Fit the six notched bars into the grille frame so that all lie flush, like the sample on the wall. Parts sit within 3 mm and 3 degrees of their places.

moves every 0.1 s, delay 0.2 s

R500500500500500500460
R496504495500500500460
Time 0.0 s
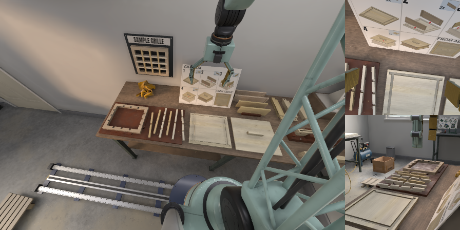C556 R554617388500600500599500486176e554449305

R489510489500499500460
R478517479500498500460
R469522470500497500460
R463525463500497500460
R461526461500496500460
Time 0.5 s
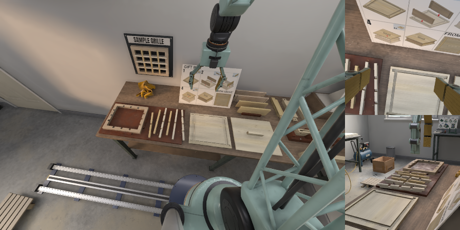C556 R548622382500600500599500488133e552449305

R462530462500496501460
R464534463500496502460
R468540468499496502460
R473546473499496502460
R480553480499496502472
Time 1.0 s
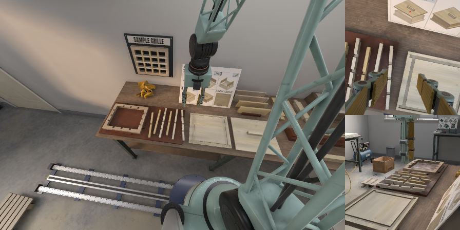C556 R527640362502600501600499495053e538451307

R487556486499497502500
R492549492
R497537497
R500521498
R500509500
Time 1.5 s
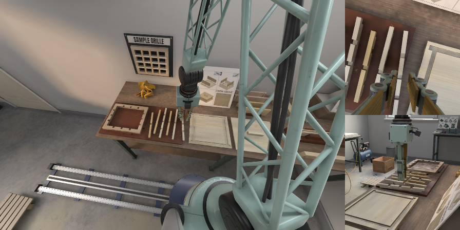C556 R521665355501600500600499499026e528465329

hold
hold
R500501500
R498505501
R496511502
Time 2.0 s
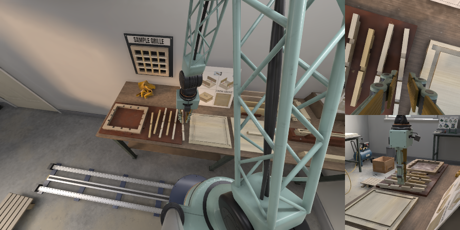C556 R521667355500600500600500499026e528467331

R496517502
R498519501
R500517500
R500511500
R500505499
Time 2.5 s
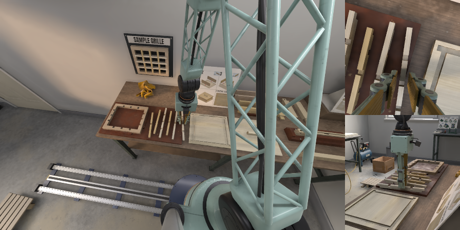C556 R519675356500600500600500499026e525474338

hold
R500500500
R500500501500499500474
hold
R500500500
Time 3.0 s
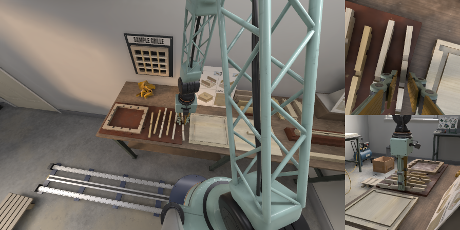C556 R519676355500600500600500499026e524475340

hold
hold
hold
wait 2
R500487500
R497473501
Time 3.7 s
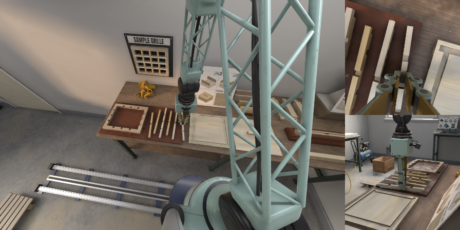C556 R519676356500600500600500500011e524475340

R480463504500495500500
R460466509500489499500
R444474512499481499500
R437482514499476500500
R433490515499473501500
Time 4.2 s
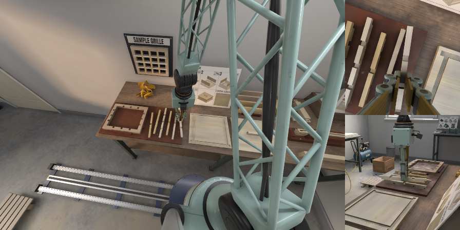C556 R512664357500600501600500507011e522466327

R432493514499472502500
R432496514500473503500
R432498514500473503500
R432500514500472503500
R433501514500472503500
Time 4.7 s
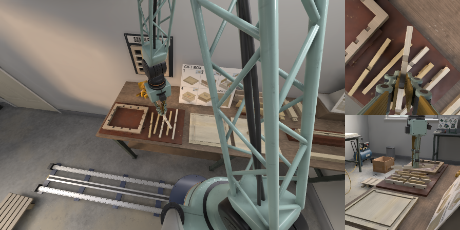C556 R476657365503600500584498554011e500468320

R433502515500472503500
R432504514500473503500
R432507514500473502500
R433510514501473502500
R435515514501474503500
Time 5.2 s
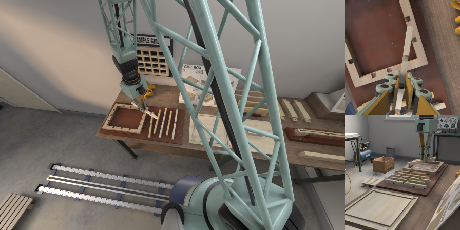C556 R446658372502600499553500585011e486476321

R440519513501477503500
R458524509501485503500
R478524504501493503500
R492516501
hold
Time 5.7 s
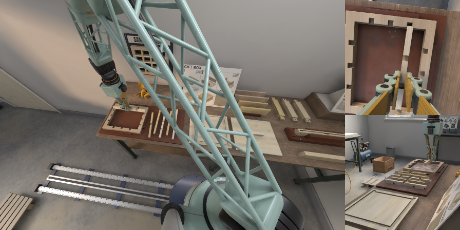C556 R416666379503600499515501599011e467493325

hold
hold
R500501500
R499503501
R498505502
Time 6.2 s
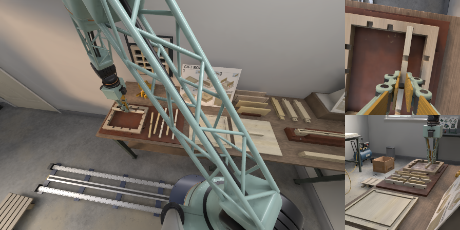C556 R414669379500600500514500599011e467493325

R498506502
R498505501
R499505501
R500506500
R500507500
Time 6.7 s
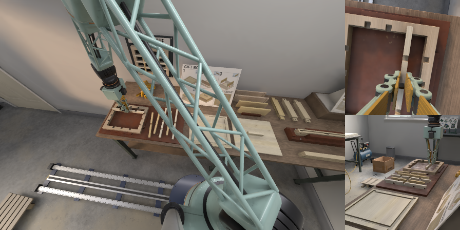C556 R413671380500600500514500599011e465495326

R500506500
R500506500
R500505500
R500506500
R500506500
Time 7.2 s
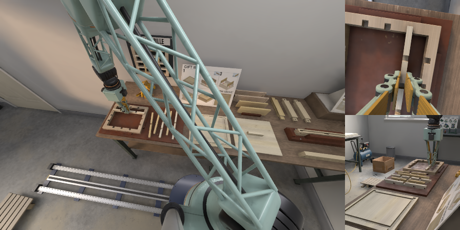C556 R413674380500600500514500599011e464497328

R500506500
R500504500
hold
hold
R500501500500500500515
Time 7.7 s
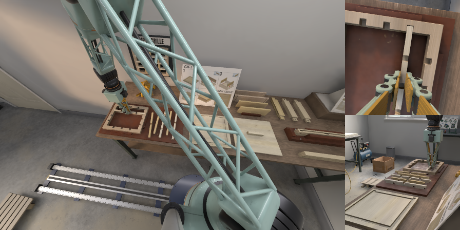C556 R413676380501600500514500599011e463498328

hold
hold
hold
hold
hold
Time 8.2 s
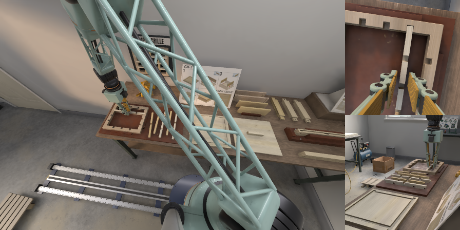C556 R413677380501600500514500599026e463498328

hold
R501486499
R506474498500502500500
R520468495500511501500
R535474491500522500500
R544481488500528500500
R546486486499530500500
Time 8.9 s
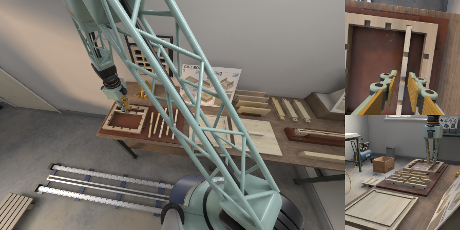C556 R419667378500600501524500597026e471488324

R547493488499531499500
R547495488498532499500
R547496487499532498500
R548498487499531498500
R547500486499531498500
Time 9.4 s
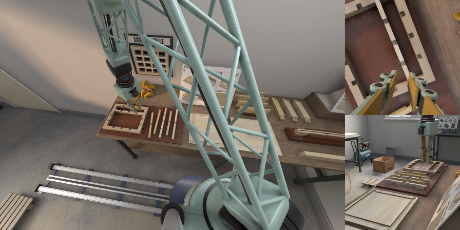C556 R440662373499600501567500575026e483479322

R547502487499531499500
R547503487499531499500
R547505487499531499500
R547508487499531498500
R545511488499529498500
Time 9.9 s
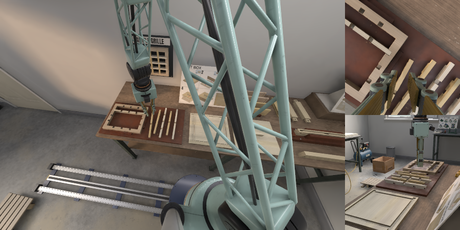C556 R464662366499600501596501528026e495472322

R536515490499520498500
R525517493499510499500
R512513496499504498500
hold
hold
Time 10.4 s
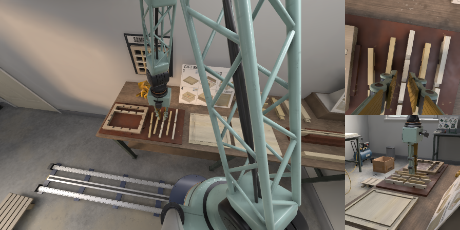C556 R484669360499600500599501486026e503472328

hold
R499505501
R499510502
R499515502
R500515501
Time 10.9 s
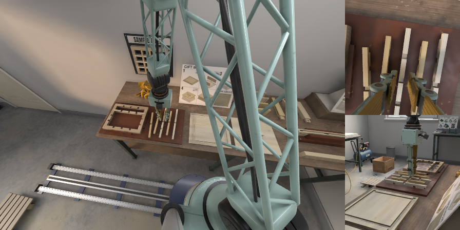C556 R484670360500600500599500486026e502474329

R500512500
R500508500
R500504499
hold
R500500500
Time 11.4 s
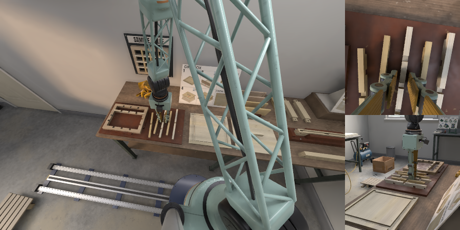C556 R484676361501600500599499486026e499478333

R500499500500500500474
hold
hold
hold
hold
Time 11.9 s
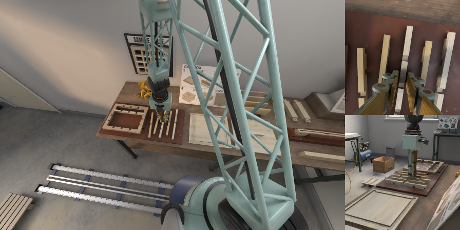C556 R484676360501600500599499486013e499478333

hold
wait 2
R500488500
R497475500500499500500
R486464499500494500500
R472465499500487500500
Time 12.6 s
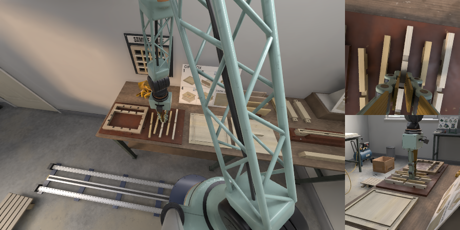C556 R484672360500600500599500486011e501475329

R461473498499479500500
R456482497499474500500
R454490497499471500500
R453493497499471501500
R452495497500471502500
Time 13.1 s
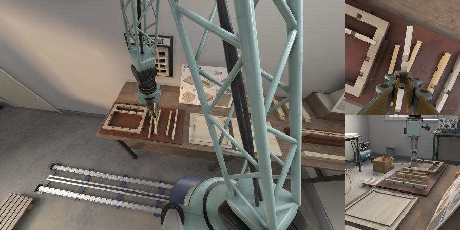C556 R466659359502600500597498523011e495469317

R452498497500471502500
R453499496500471502500
R453501497499471501500
R452502497499470502500
R452504497500471502500
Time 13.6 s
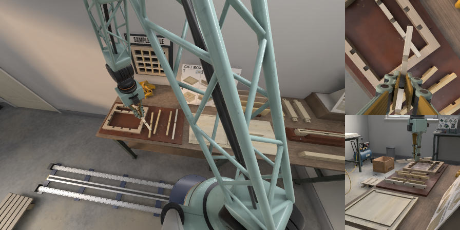C556 R442658358502600500573499568011e482472312

R453508497500471502500
R454510497500471502500
R455516498500472502500
R459520498500474502500
R472523499501483502500
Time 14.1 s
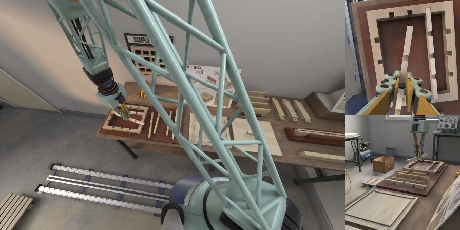C556 R418662356502600499530500595011e468481311

R486522499501492502500
R497514500
R500507500
R501501500
hold
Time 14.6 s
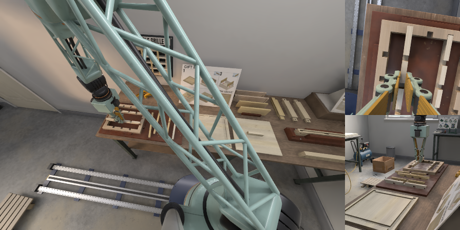C556 R410670356500600500514500599011e461488313

hold
R500502501
R500504501
R500505500
R500505500
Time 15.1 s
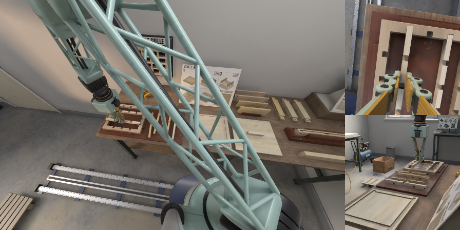C556 R410671356500600500514500599011e461488313

R500506500
R500506500
R500506500
R500505500
R500506500
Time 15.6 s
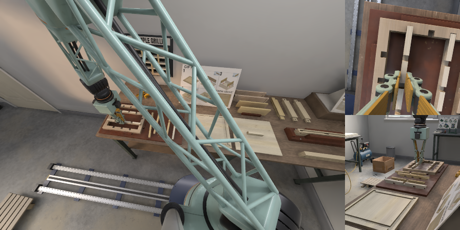C556 R410674356500600500514500599011e459490314

R500506500
R500506500
R500505500
R501503500
hold
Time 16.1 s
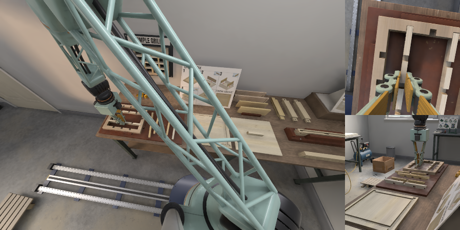C556 R410676356500600500514500599011e458492315

hold
R500501500500500500515
hold
hold
hold
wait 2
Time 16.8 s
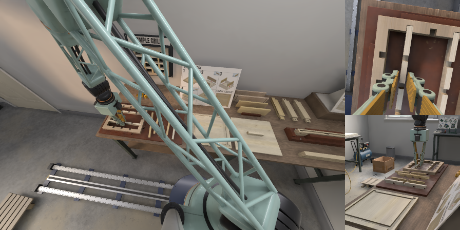C556 R410677356500600500514500599026e458492315

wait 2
R502485500
R505472499500503500500
R517467498500513500500
R527475497499523500500
R536483496499530500500
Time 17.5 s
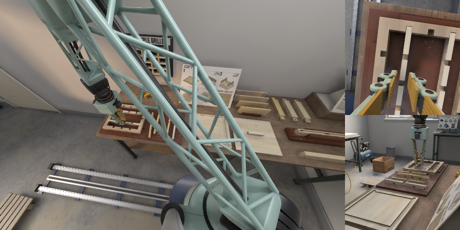C556 R411669356500600501518499598026e463485313

R539487495499532500500
R540492496499532499500
R540495496499532499500
R540497495499532498500
R541500495499532498500
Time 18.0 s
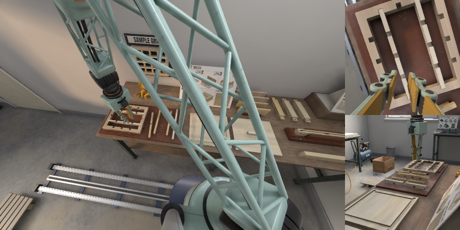C556 R430662354499600500565501576026e476475311

R540502496499532498500
R540504495500532499500
R540507495500531499500
R538510495500530499500
R531515497499523498500
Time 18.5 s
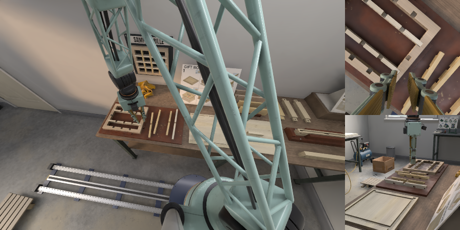C556 R449662351499600500594501533026e484472313

R522518497499514498500
R512513499
R504506499500501499500
hold
hold
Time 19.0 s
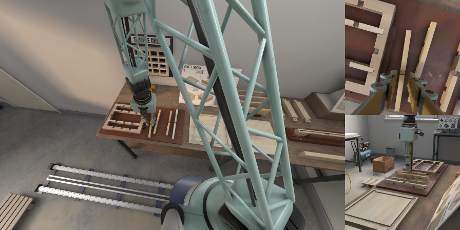C556 R463669350499600500600501499026e488473319

R499504501
R498509502
R498515502500501500500
R499515501
R500513500
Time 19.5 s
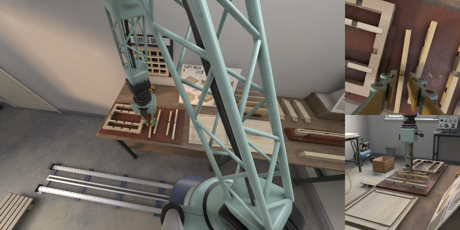C556 R462671350500600500600500499026e487475320

R500509500
R500504499
hold
hold
R500500500500500500474
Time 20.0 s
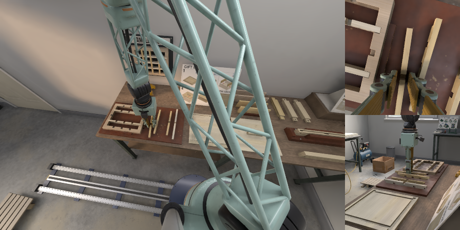C556 R462677350500600500600500498026e484479323

hold
hold
hold
hold
hold
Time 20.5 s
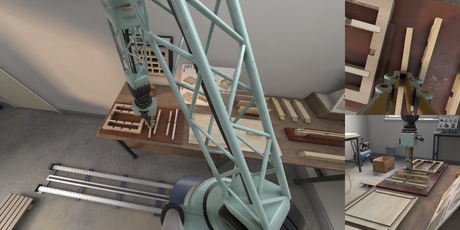C556 R462677350500600500600500498011e484479323

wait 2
R500486500
R497472501
R482461505500501500500
R463462510500502499500
R447471514499503499500
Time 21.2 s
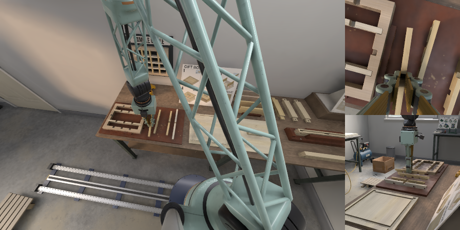C556 R462671350500600500600500498011e486475320

R439480517499503499500
R434492519500503501500
R433497518500504502500
R433503518501504502500
R434508518501504502500
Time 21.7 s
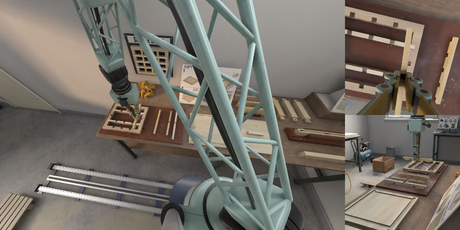C556 R437658357502600499600498493011e480474312

R436516517501503502500
R443523516501503503500
R461528511
R481527505
R494517501
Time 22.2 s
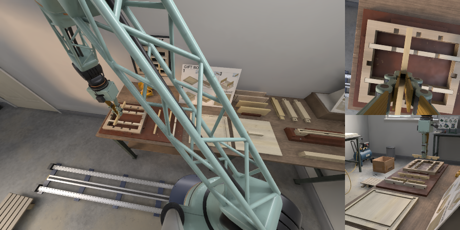C556 R405663366503600499599497487011e461490316

R499507500
hold
R500500500500501500500
R500501500
hold
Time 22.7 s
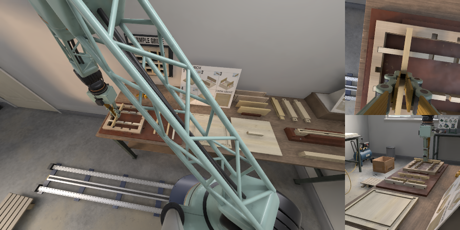C556 R400670367500600500599500486011e457495318

hold
hold
R500501500
R500503500
R500505500
R500506501
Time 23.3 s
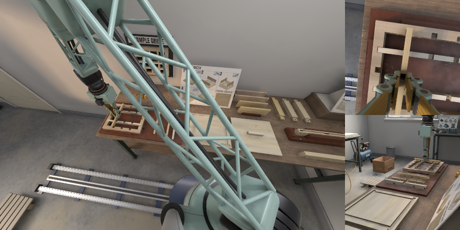C556 R400670367500600500599500485011e457495318

R500506500
R500505500
R500505500
R500505500
R500506500
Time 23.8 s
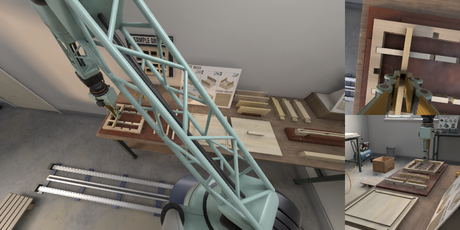C556 R400673367500600500599500485011e456497319

R500506500
R500506500
R500506500
R500505500
hold
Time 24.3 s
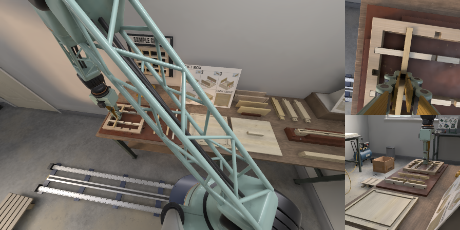C556 R400676367500600500599499485011e455499320

hold
R500501500500500500515
hold
hold
hold
hold
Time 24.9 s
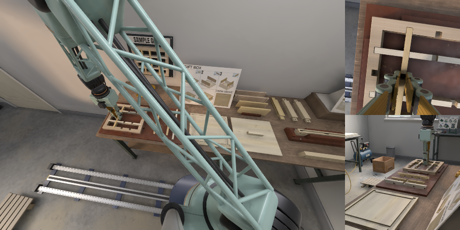C556 R400677367500600500599500485023e455499320

hold
hold
R501487500
R506475499
R525469496
R545473494
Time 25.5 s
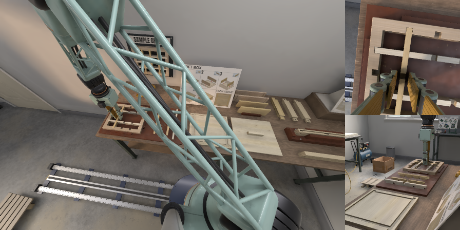C556 R400674367500600500599500485026e456498320

R559480492
R563485491
R564492491
R565495491
R566497491
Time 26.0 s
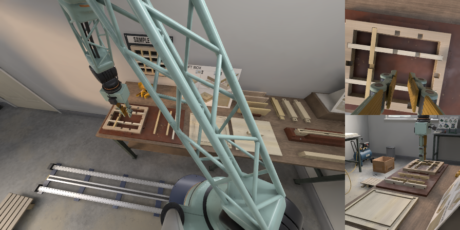C556 R425663364499600501599502486026e471482316

R566498491
R565499491
R565501491
R565504491
R565506490
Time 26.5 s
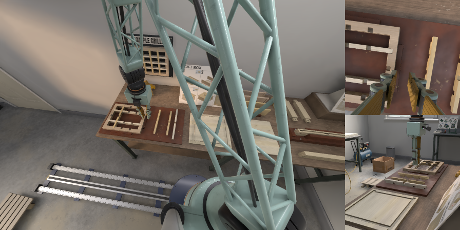C556 R458661359498600501599502486026e489472317

R564509490
R560512491
R546515494
R529516496
R513511498
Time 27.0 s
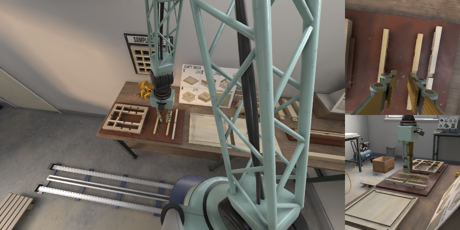C556 R491666354498600500599502485026e508468325

hold
hold
hold
R500505500
R499510500
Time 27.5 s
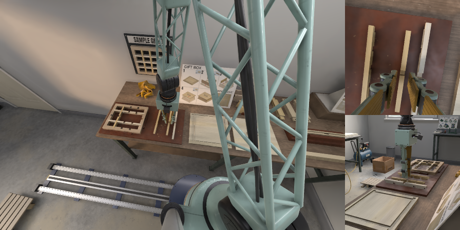C556 R495669354500600500599500485026e508470327

R499515501
R499515500
R500513500
R500509500
hold
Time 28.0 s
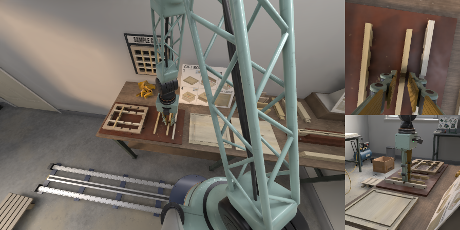C556 R494675354500600499599500486026e506474331

hold
hold
R500500500501500500473
hold
hold
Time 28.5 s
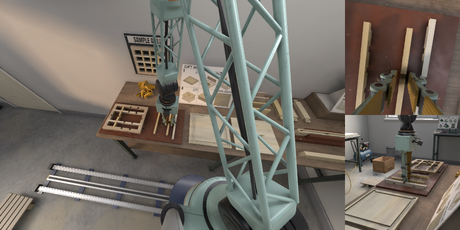C556 R494676354500600500599500485026e505476333

hold
hold
hold
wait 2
R500487500
R497472501
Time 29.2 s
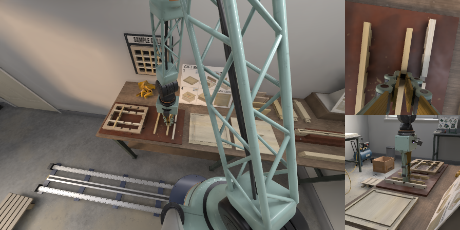C556 R494676354500600500599500485011e505476333

R481461502
R462462505499500500500
R445471507
R436480509
R431491510
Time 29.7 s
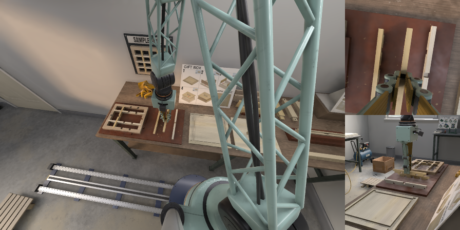C556 R485661355501600501599499485011e503466318

R430497510
R430503509
R431508509
R434515509
R440523508
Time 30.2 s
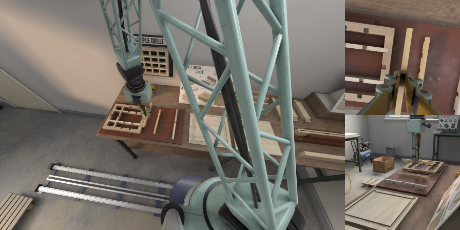C556 R450658360503600500599497485011e485473315

R459527505
R479527502
R493517501
hold
hold
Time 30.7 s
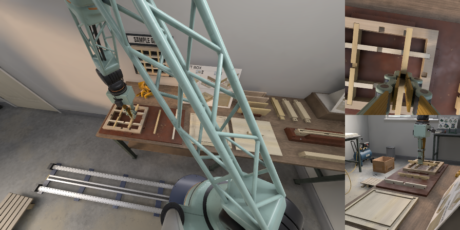C556 R429669363502600500599498486011e471484319

hold
hold
R500503499
R500504500
R500506500
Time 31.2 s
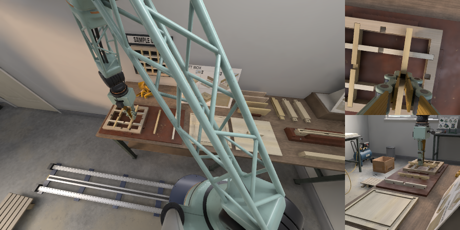C556 R429670363500600500599500486011e472484320

R501505500
R500506500
R500506500
R500506500
R500505500
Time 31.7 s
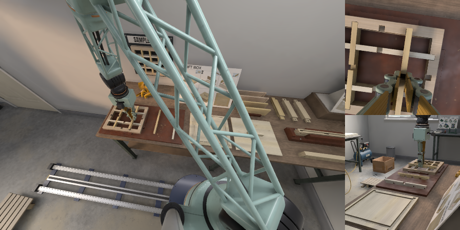C556 R429672363500600500599500486011e471486321

R500505500
R500506500
R500507500
R500506500
hold
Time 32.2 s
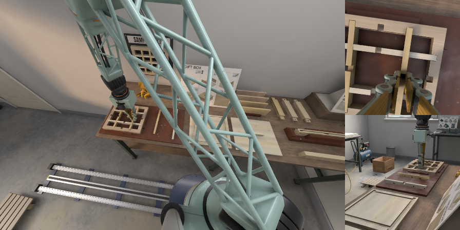C556 R429676363500600500599500486011e469488322

hold
hold
R500501500500500500515
hold
R500500500
hold
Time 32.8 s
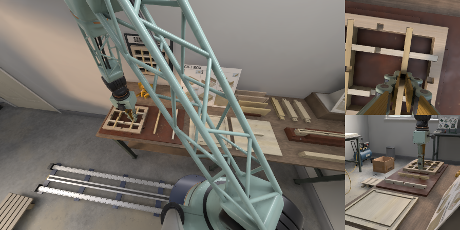C556 R429676363500600500599500486014e469488323

hold
hold
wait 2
R501489500
R505477499
R521469498
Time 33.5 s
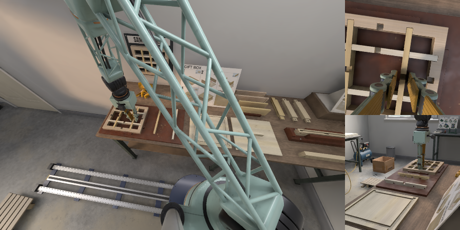C556 R429676363500600500599500486026e469488322

R539472497
R554479496
R560485496
R562492496
R562494495
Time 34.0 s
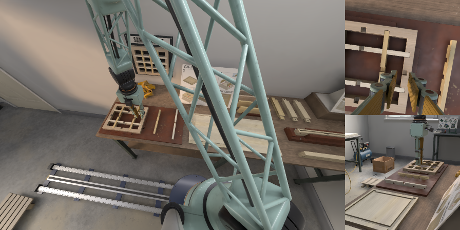C556 R449663362499600501599501486026e486474318

R562497495
R562500495
R562503495
R562506495
R561509495
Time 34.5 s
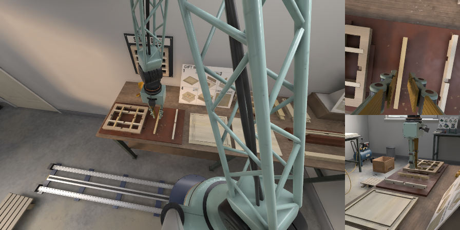C556 R478661359498600501599502486026e501468320

R557514496
R542517496
R525517498
R510511499500499497500
hold
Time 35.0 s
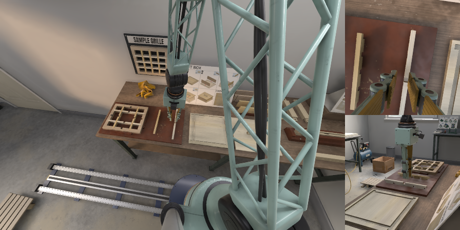C556 R504667357498600500599502485026e516468328

R500501500
hold
hold
hold
R500505500
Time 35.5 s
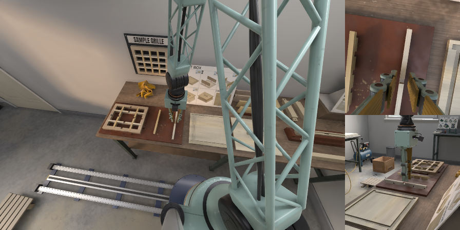C556 R506669357500600500599500486026e516470331

R500510500
R500514500500501500500
R500514501
R501512500
R500509500
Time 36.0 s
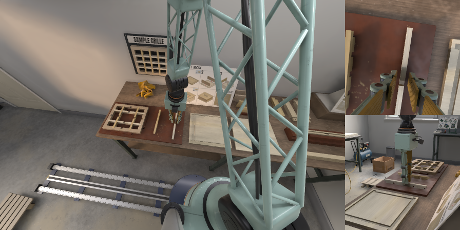C556 R506674357501600500599500486026e514474335

R500504500
hold
hold
R500500499500500500473
hold
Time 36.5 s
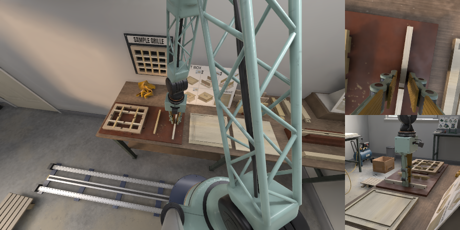C556 R506676357500600500599500486026e514476337

R500500500
hold
hold
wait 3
R500487500
R497474500500499500500
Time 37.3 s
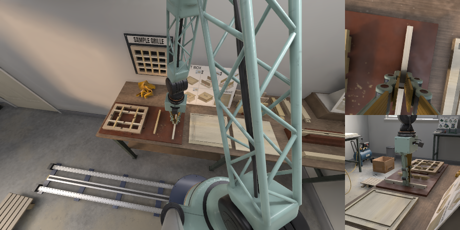C556 R506676357500600500599500486011e514476337

R482464501500494500500
R465466504499488500500
R450473506499480499500
R444482506499474500500
R440490507499470501500
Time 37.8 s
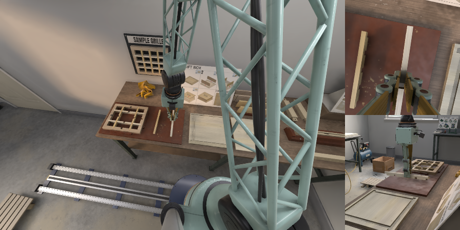C556 R497663358501600500600499497011e511466323

R440493506499470502500
R439495506499470502500
R439498507500470503500
R439500507500470503500
R439501507500470502500
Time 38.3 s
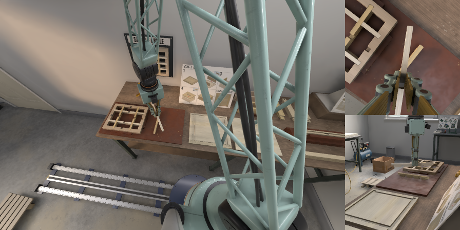C556 R467657362502600500588498547011e495469317

R439503506500470502500
R439505506500470502500
R440507507500470503500
R440510507500470503500
R442516506500472502500
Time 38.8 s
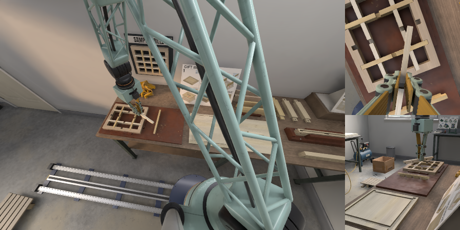C556 R440658365502600500557499582011e482475316

R446520506501475502500
R463524504501483503500
R482523502501492503500
R495516501
R499506500
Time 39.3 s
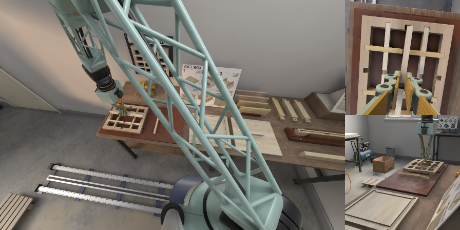C556 R413666368503600499516500599011e465489318

hold
hold
hold
R499502500
R499504500
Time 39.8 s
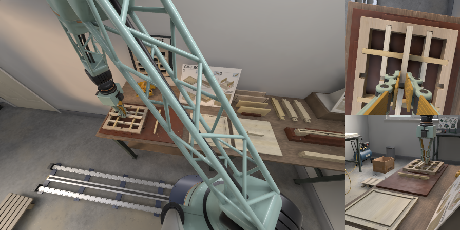C556 R412670368500600500514500599011e464491320

R500506500
R500506500
R500506500
R500506500
R500506500
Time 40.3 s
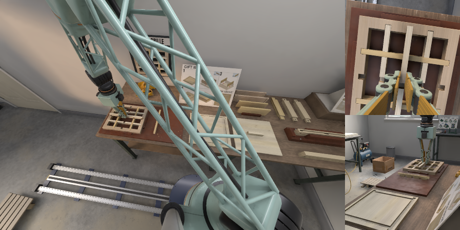C556 R412672368500600500514500599011e463492320

R500506500
R500506500
R500505500
R500505500
R500505500
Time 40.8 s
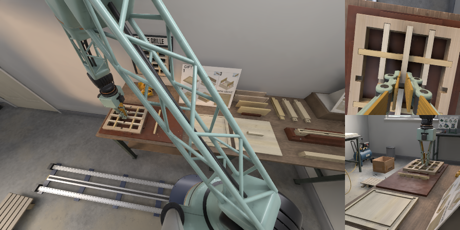C556 R412675368500600500514500599011e461494322

R500504500
hold
hold
R500501500500500500515
hold
hold
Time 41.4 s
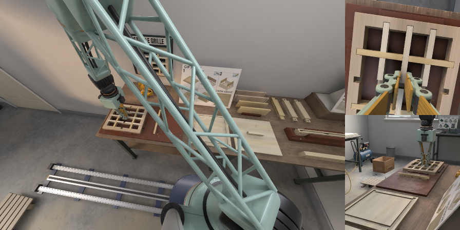C556 R412677368500600500514500599011e461495322

R500500500
hold
hold
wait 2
R501487500
R505474499500502500500
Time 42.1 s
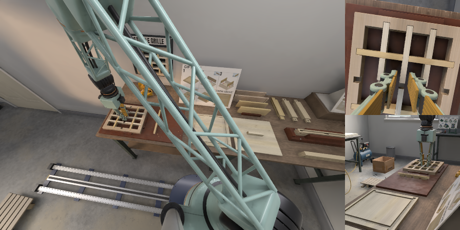C556 R412677368500600500514500599026e461495322

R517468496500511500500
R529474493500521500500
R537482491499528500500
R539487490499530499500
R540492490499531499500
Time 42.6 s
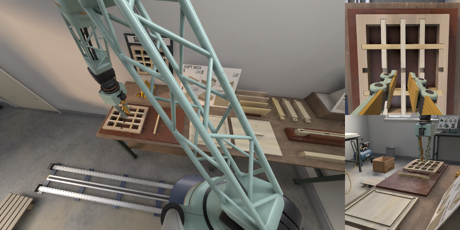C556 R420665366499600501533499594026e468486318

R540494490499531499500
R541496490499531499500
R540498490499530498500
R540500489499530498500
R540501490499530499500
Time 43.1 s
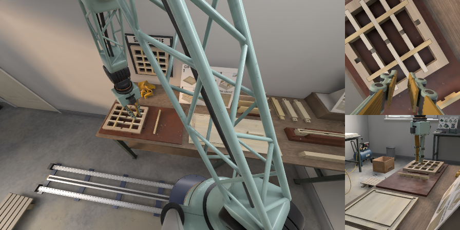C556 R442662360499600501581500558026e482474316

R541503490499531499500
R540505490499530499500
R539507490499530498500
R538510490499529498500
R531515492499521498500
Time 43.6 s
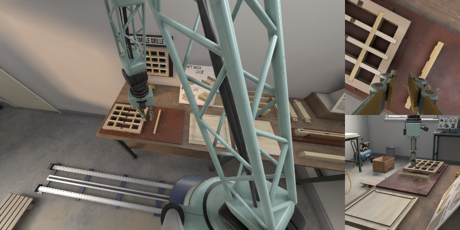C556 R461663356498600501599501513026e490471317

R522517494499511499500
R511513498500504499500
R504505499
R500500499500500499500
hold
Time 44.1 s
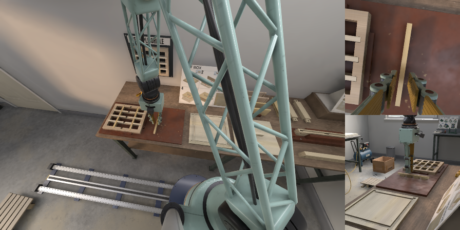C556 R473669353499600500599501486026e494472322

hold
R499504501
R498509502
R498515502
R499516501500501500500
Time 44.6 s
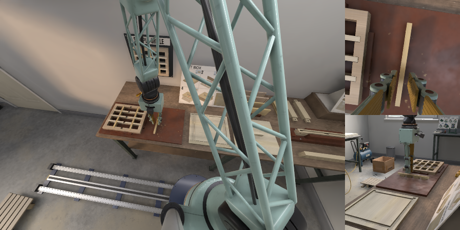C556 R472670353500600500599500486026e494473323

R500513500
R501508500
R501504500
R500501500
hold
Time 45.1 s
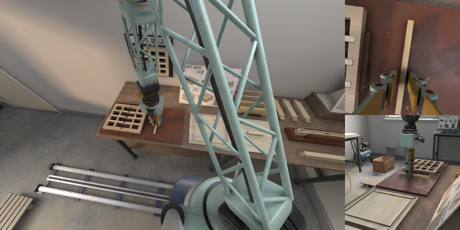C556 R472676353500600500599500485026e490478327

R500499500500500500474
hold
hold
hold
hold
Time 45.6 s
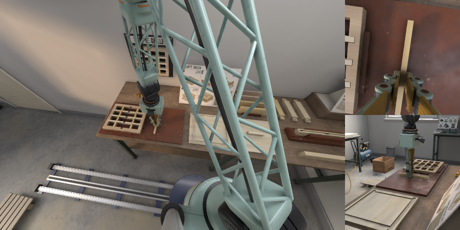C556 R472677353500600500599500485011e490478327

hold
R500488500
R497475500
R485462501
R469461505
R453469507
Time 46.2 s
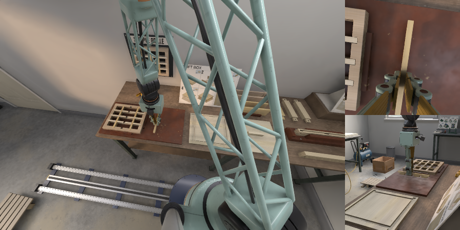C556 R472672353500600500599500485011e492475324

R442480508
R436491509
R435496509
R435503510
R436508509
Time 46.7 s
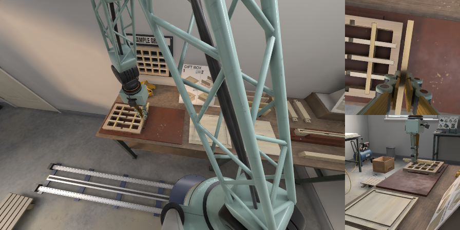C556 R449658357502600500599498485011e486471313

R440517508
R447524507
R465528505
R483525502
R495515501
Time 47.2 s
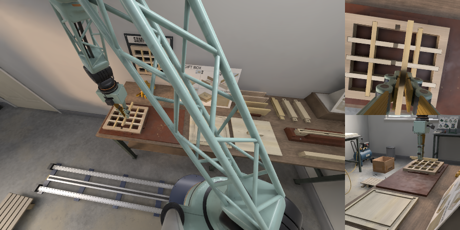C556 R418663361503600499599497485011e468483314

hold
hold
hold
hold
R501503500
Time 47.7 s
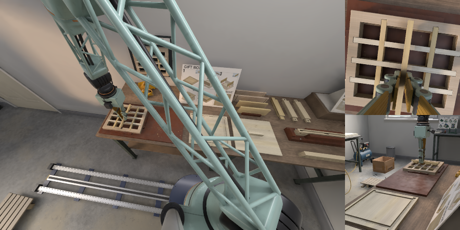C556 R414670361500600500599500485011e464488317

R501504501
R501506501
R500505500
R500506500
R500506500
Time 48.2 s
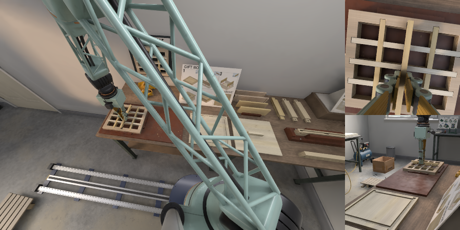C556 R414671362500600500599500485011e463489317

R500506500
R500506500
R500506500
R500506500
R500505500
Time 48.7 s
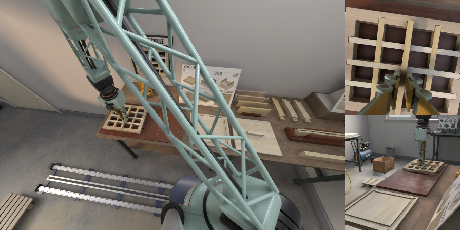C556 R414675362500600500599500486011e462491319

R500505500
hold
hold
R500501500
hold
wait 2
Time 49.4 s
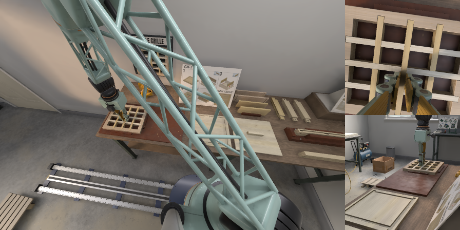C556 R414677362500600500599500485011e461492319

R500500500500500500515
hold
hold
hold
hold
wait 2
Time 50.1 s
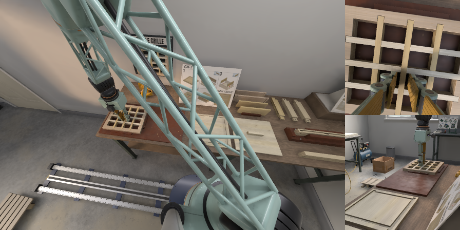C556 R414677362500600500599500485026e461492319

R500489500
R500477500500500500534
R500461498
R499453497
R499448493
R498451490
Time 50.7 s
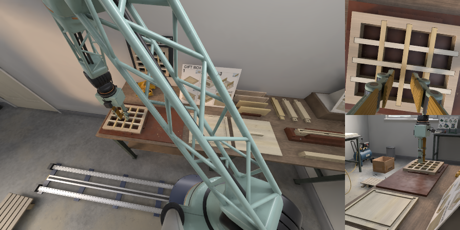C556 R414663361499600500599501485053e467484314

R498462489
R499473491
R499487495
hold
hold
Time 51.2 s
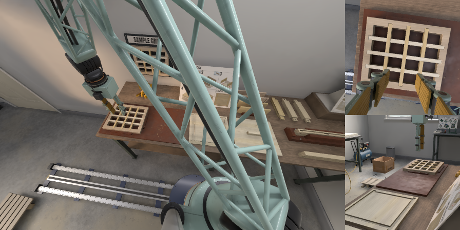C556 R413645357499600501599501485060e474473305

R500501500
hold
hold
hold
hold
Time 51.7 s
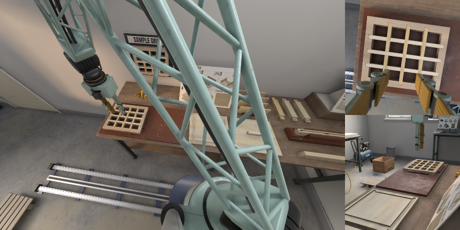C556 R413645357500600500599500485060e474473305

hold
hold
hold
hold
hold
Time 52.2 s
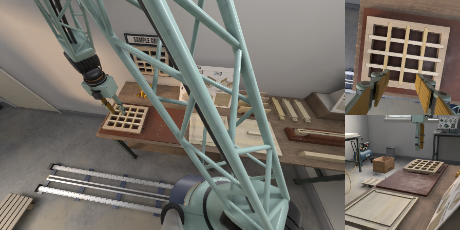C556 R413645357500600500599500485060e474473305

done
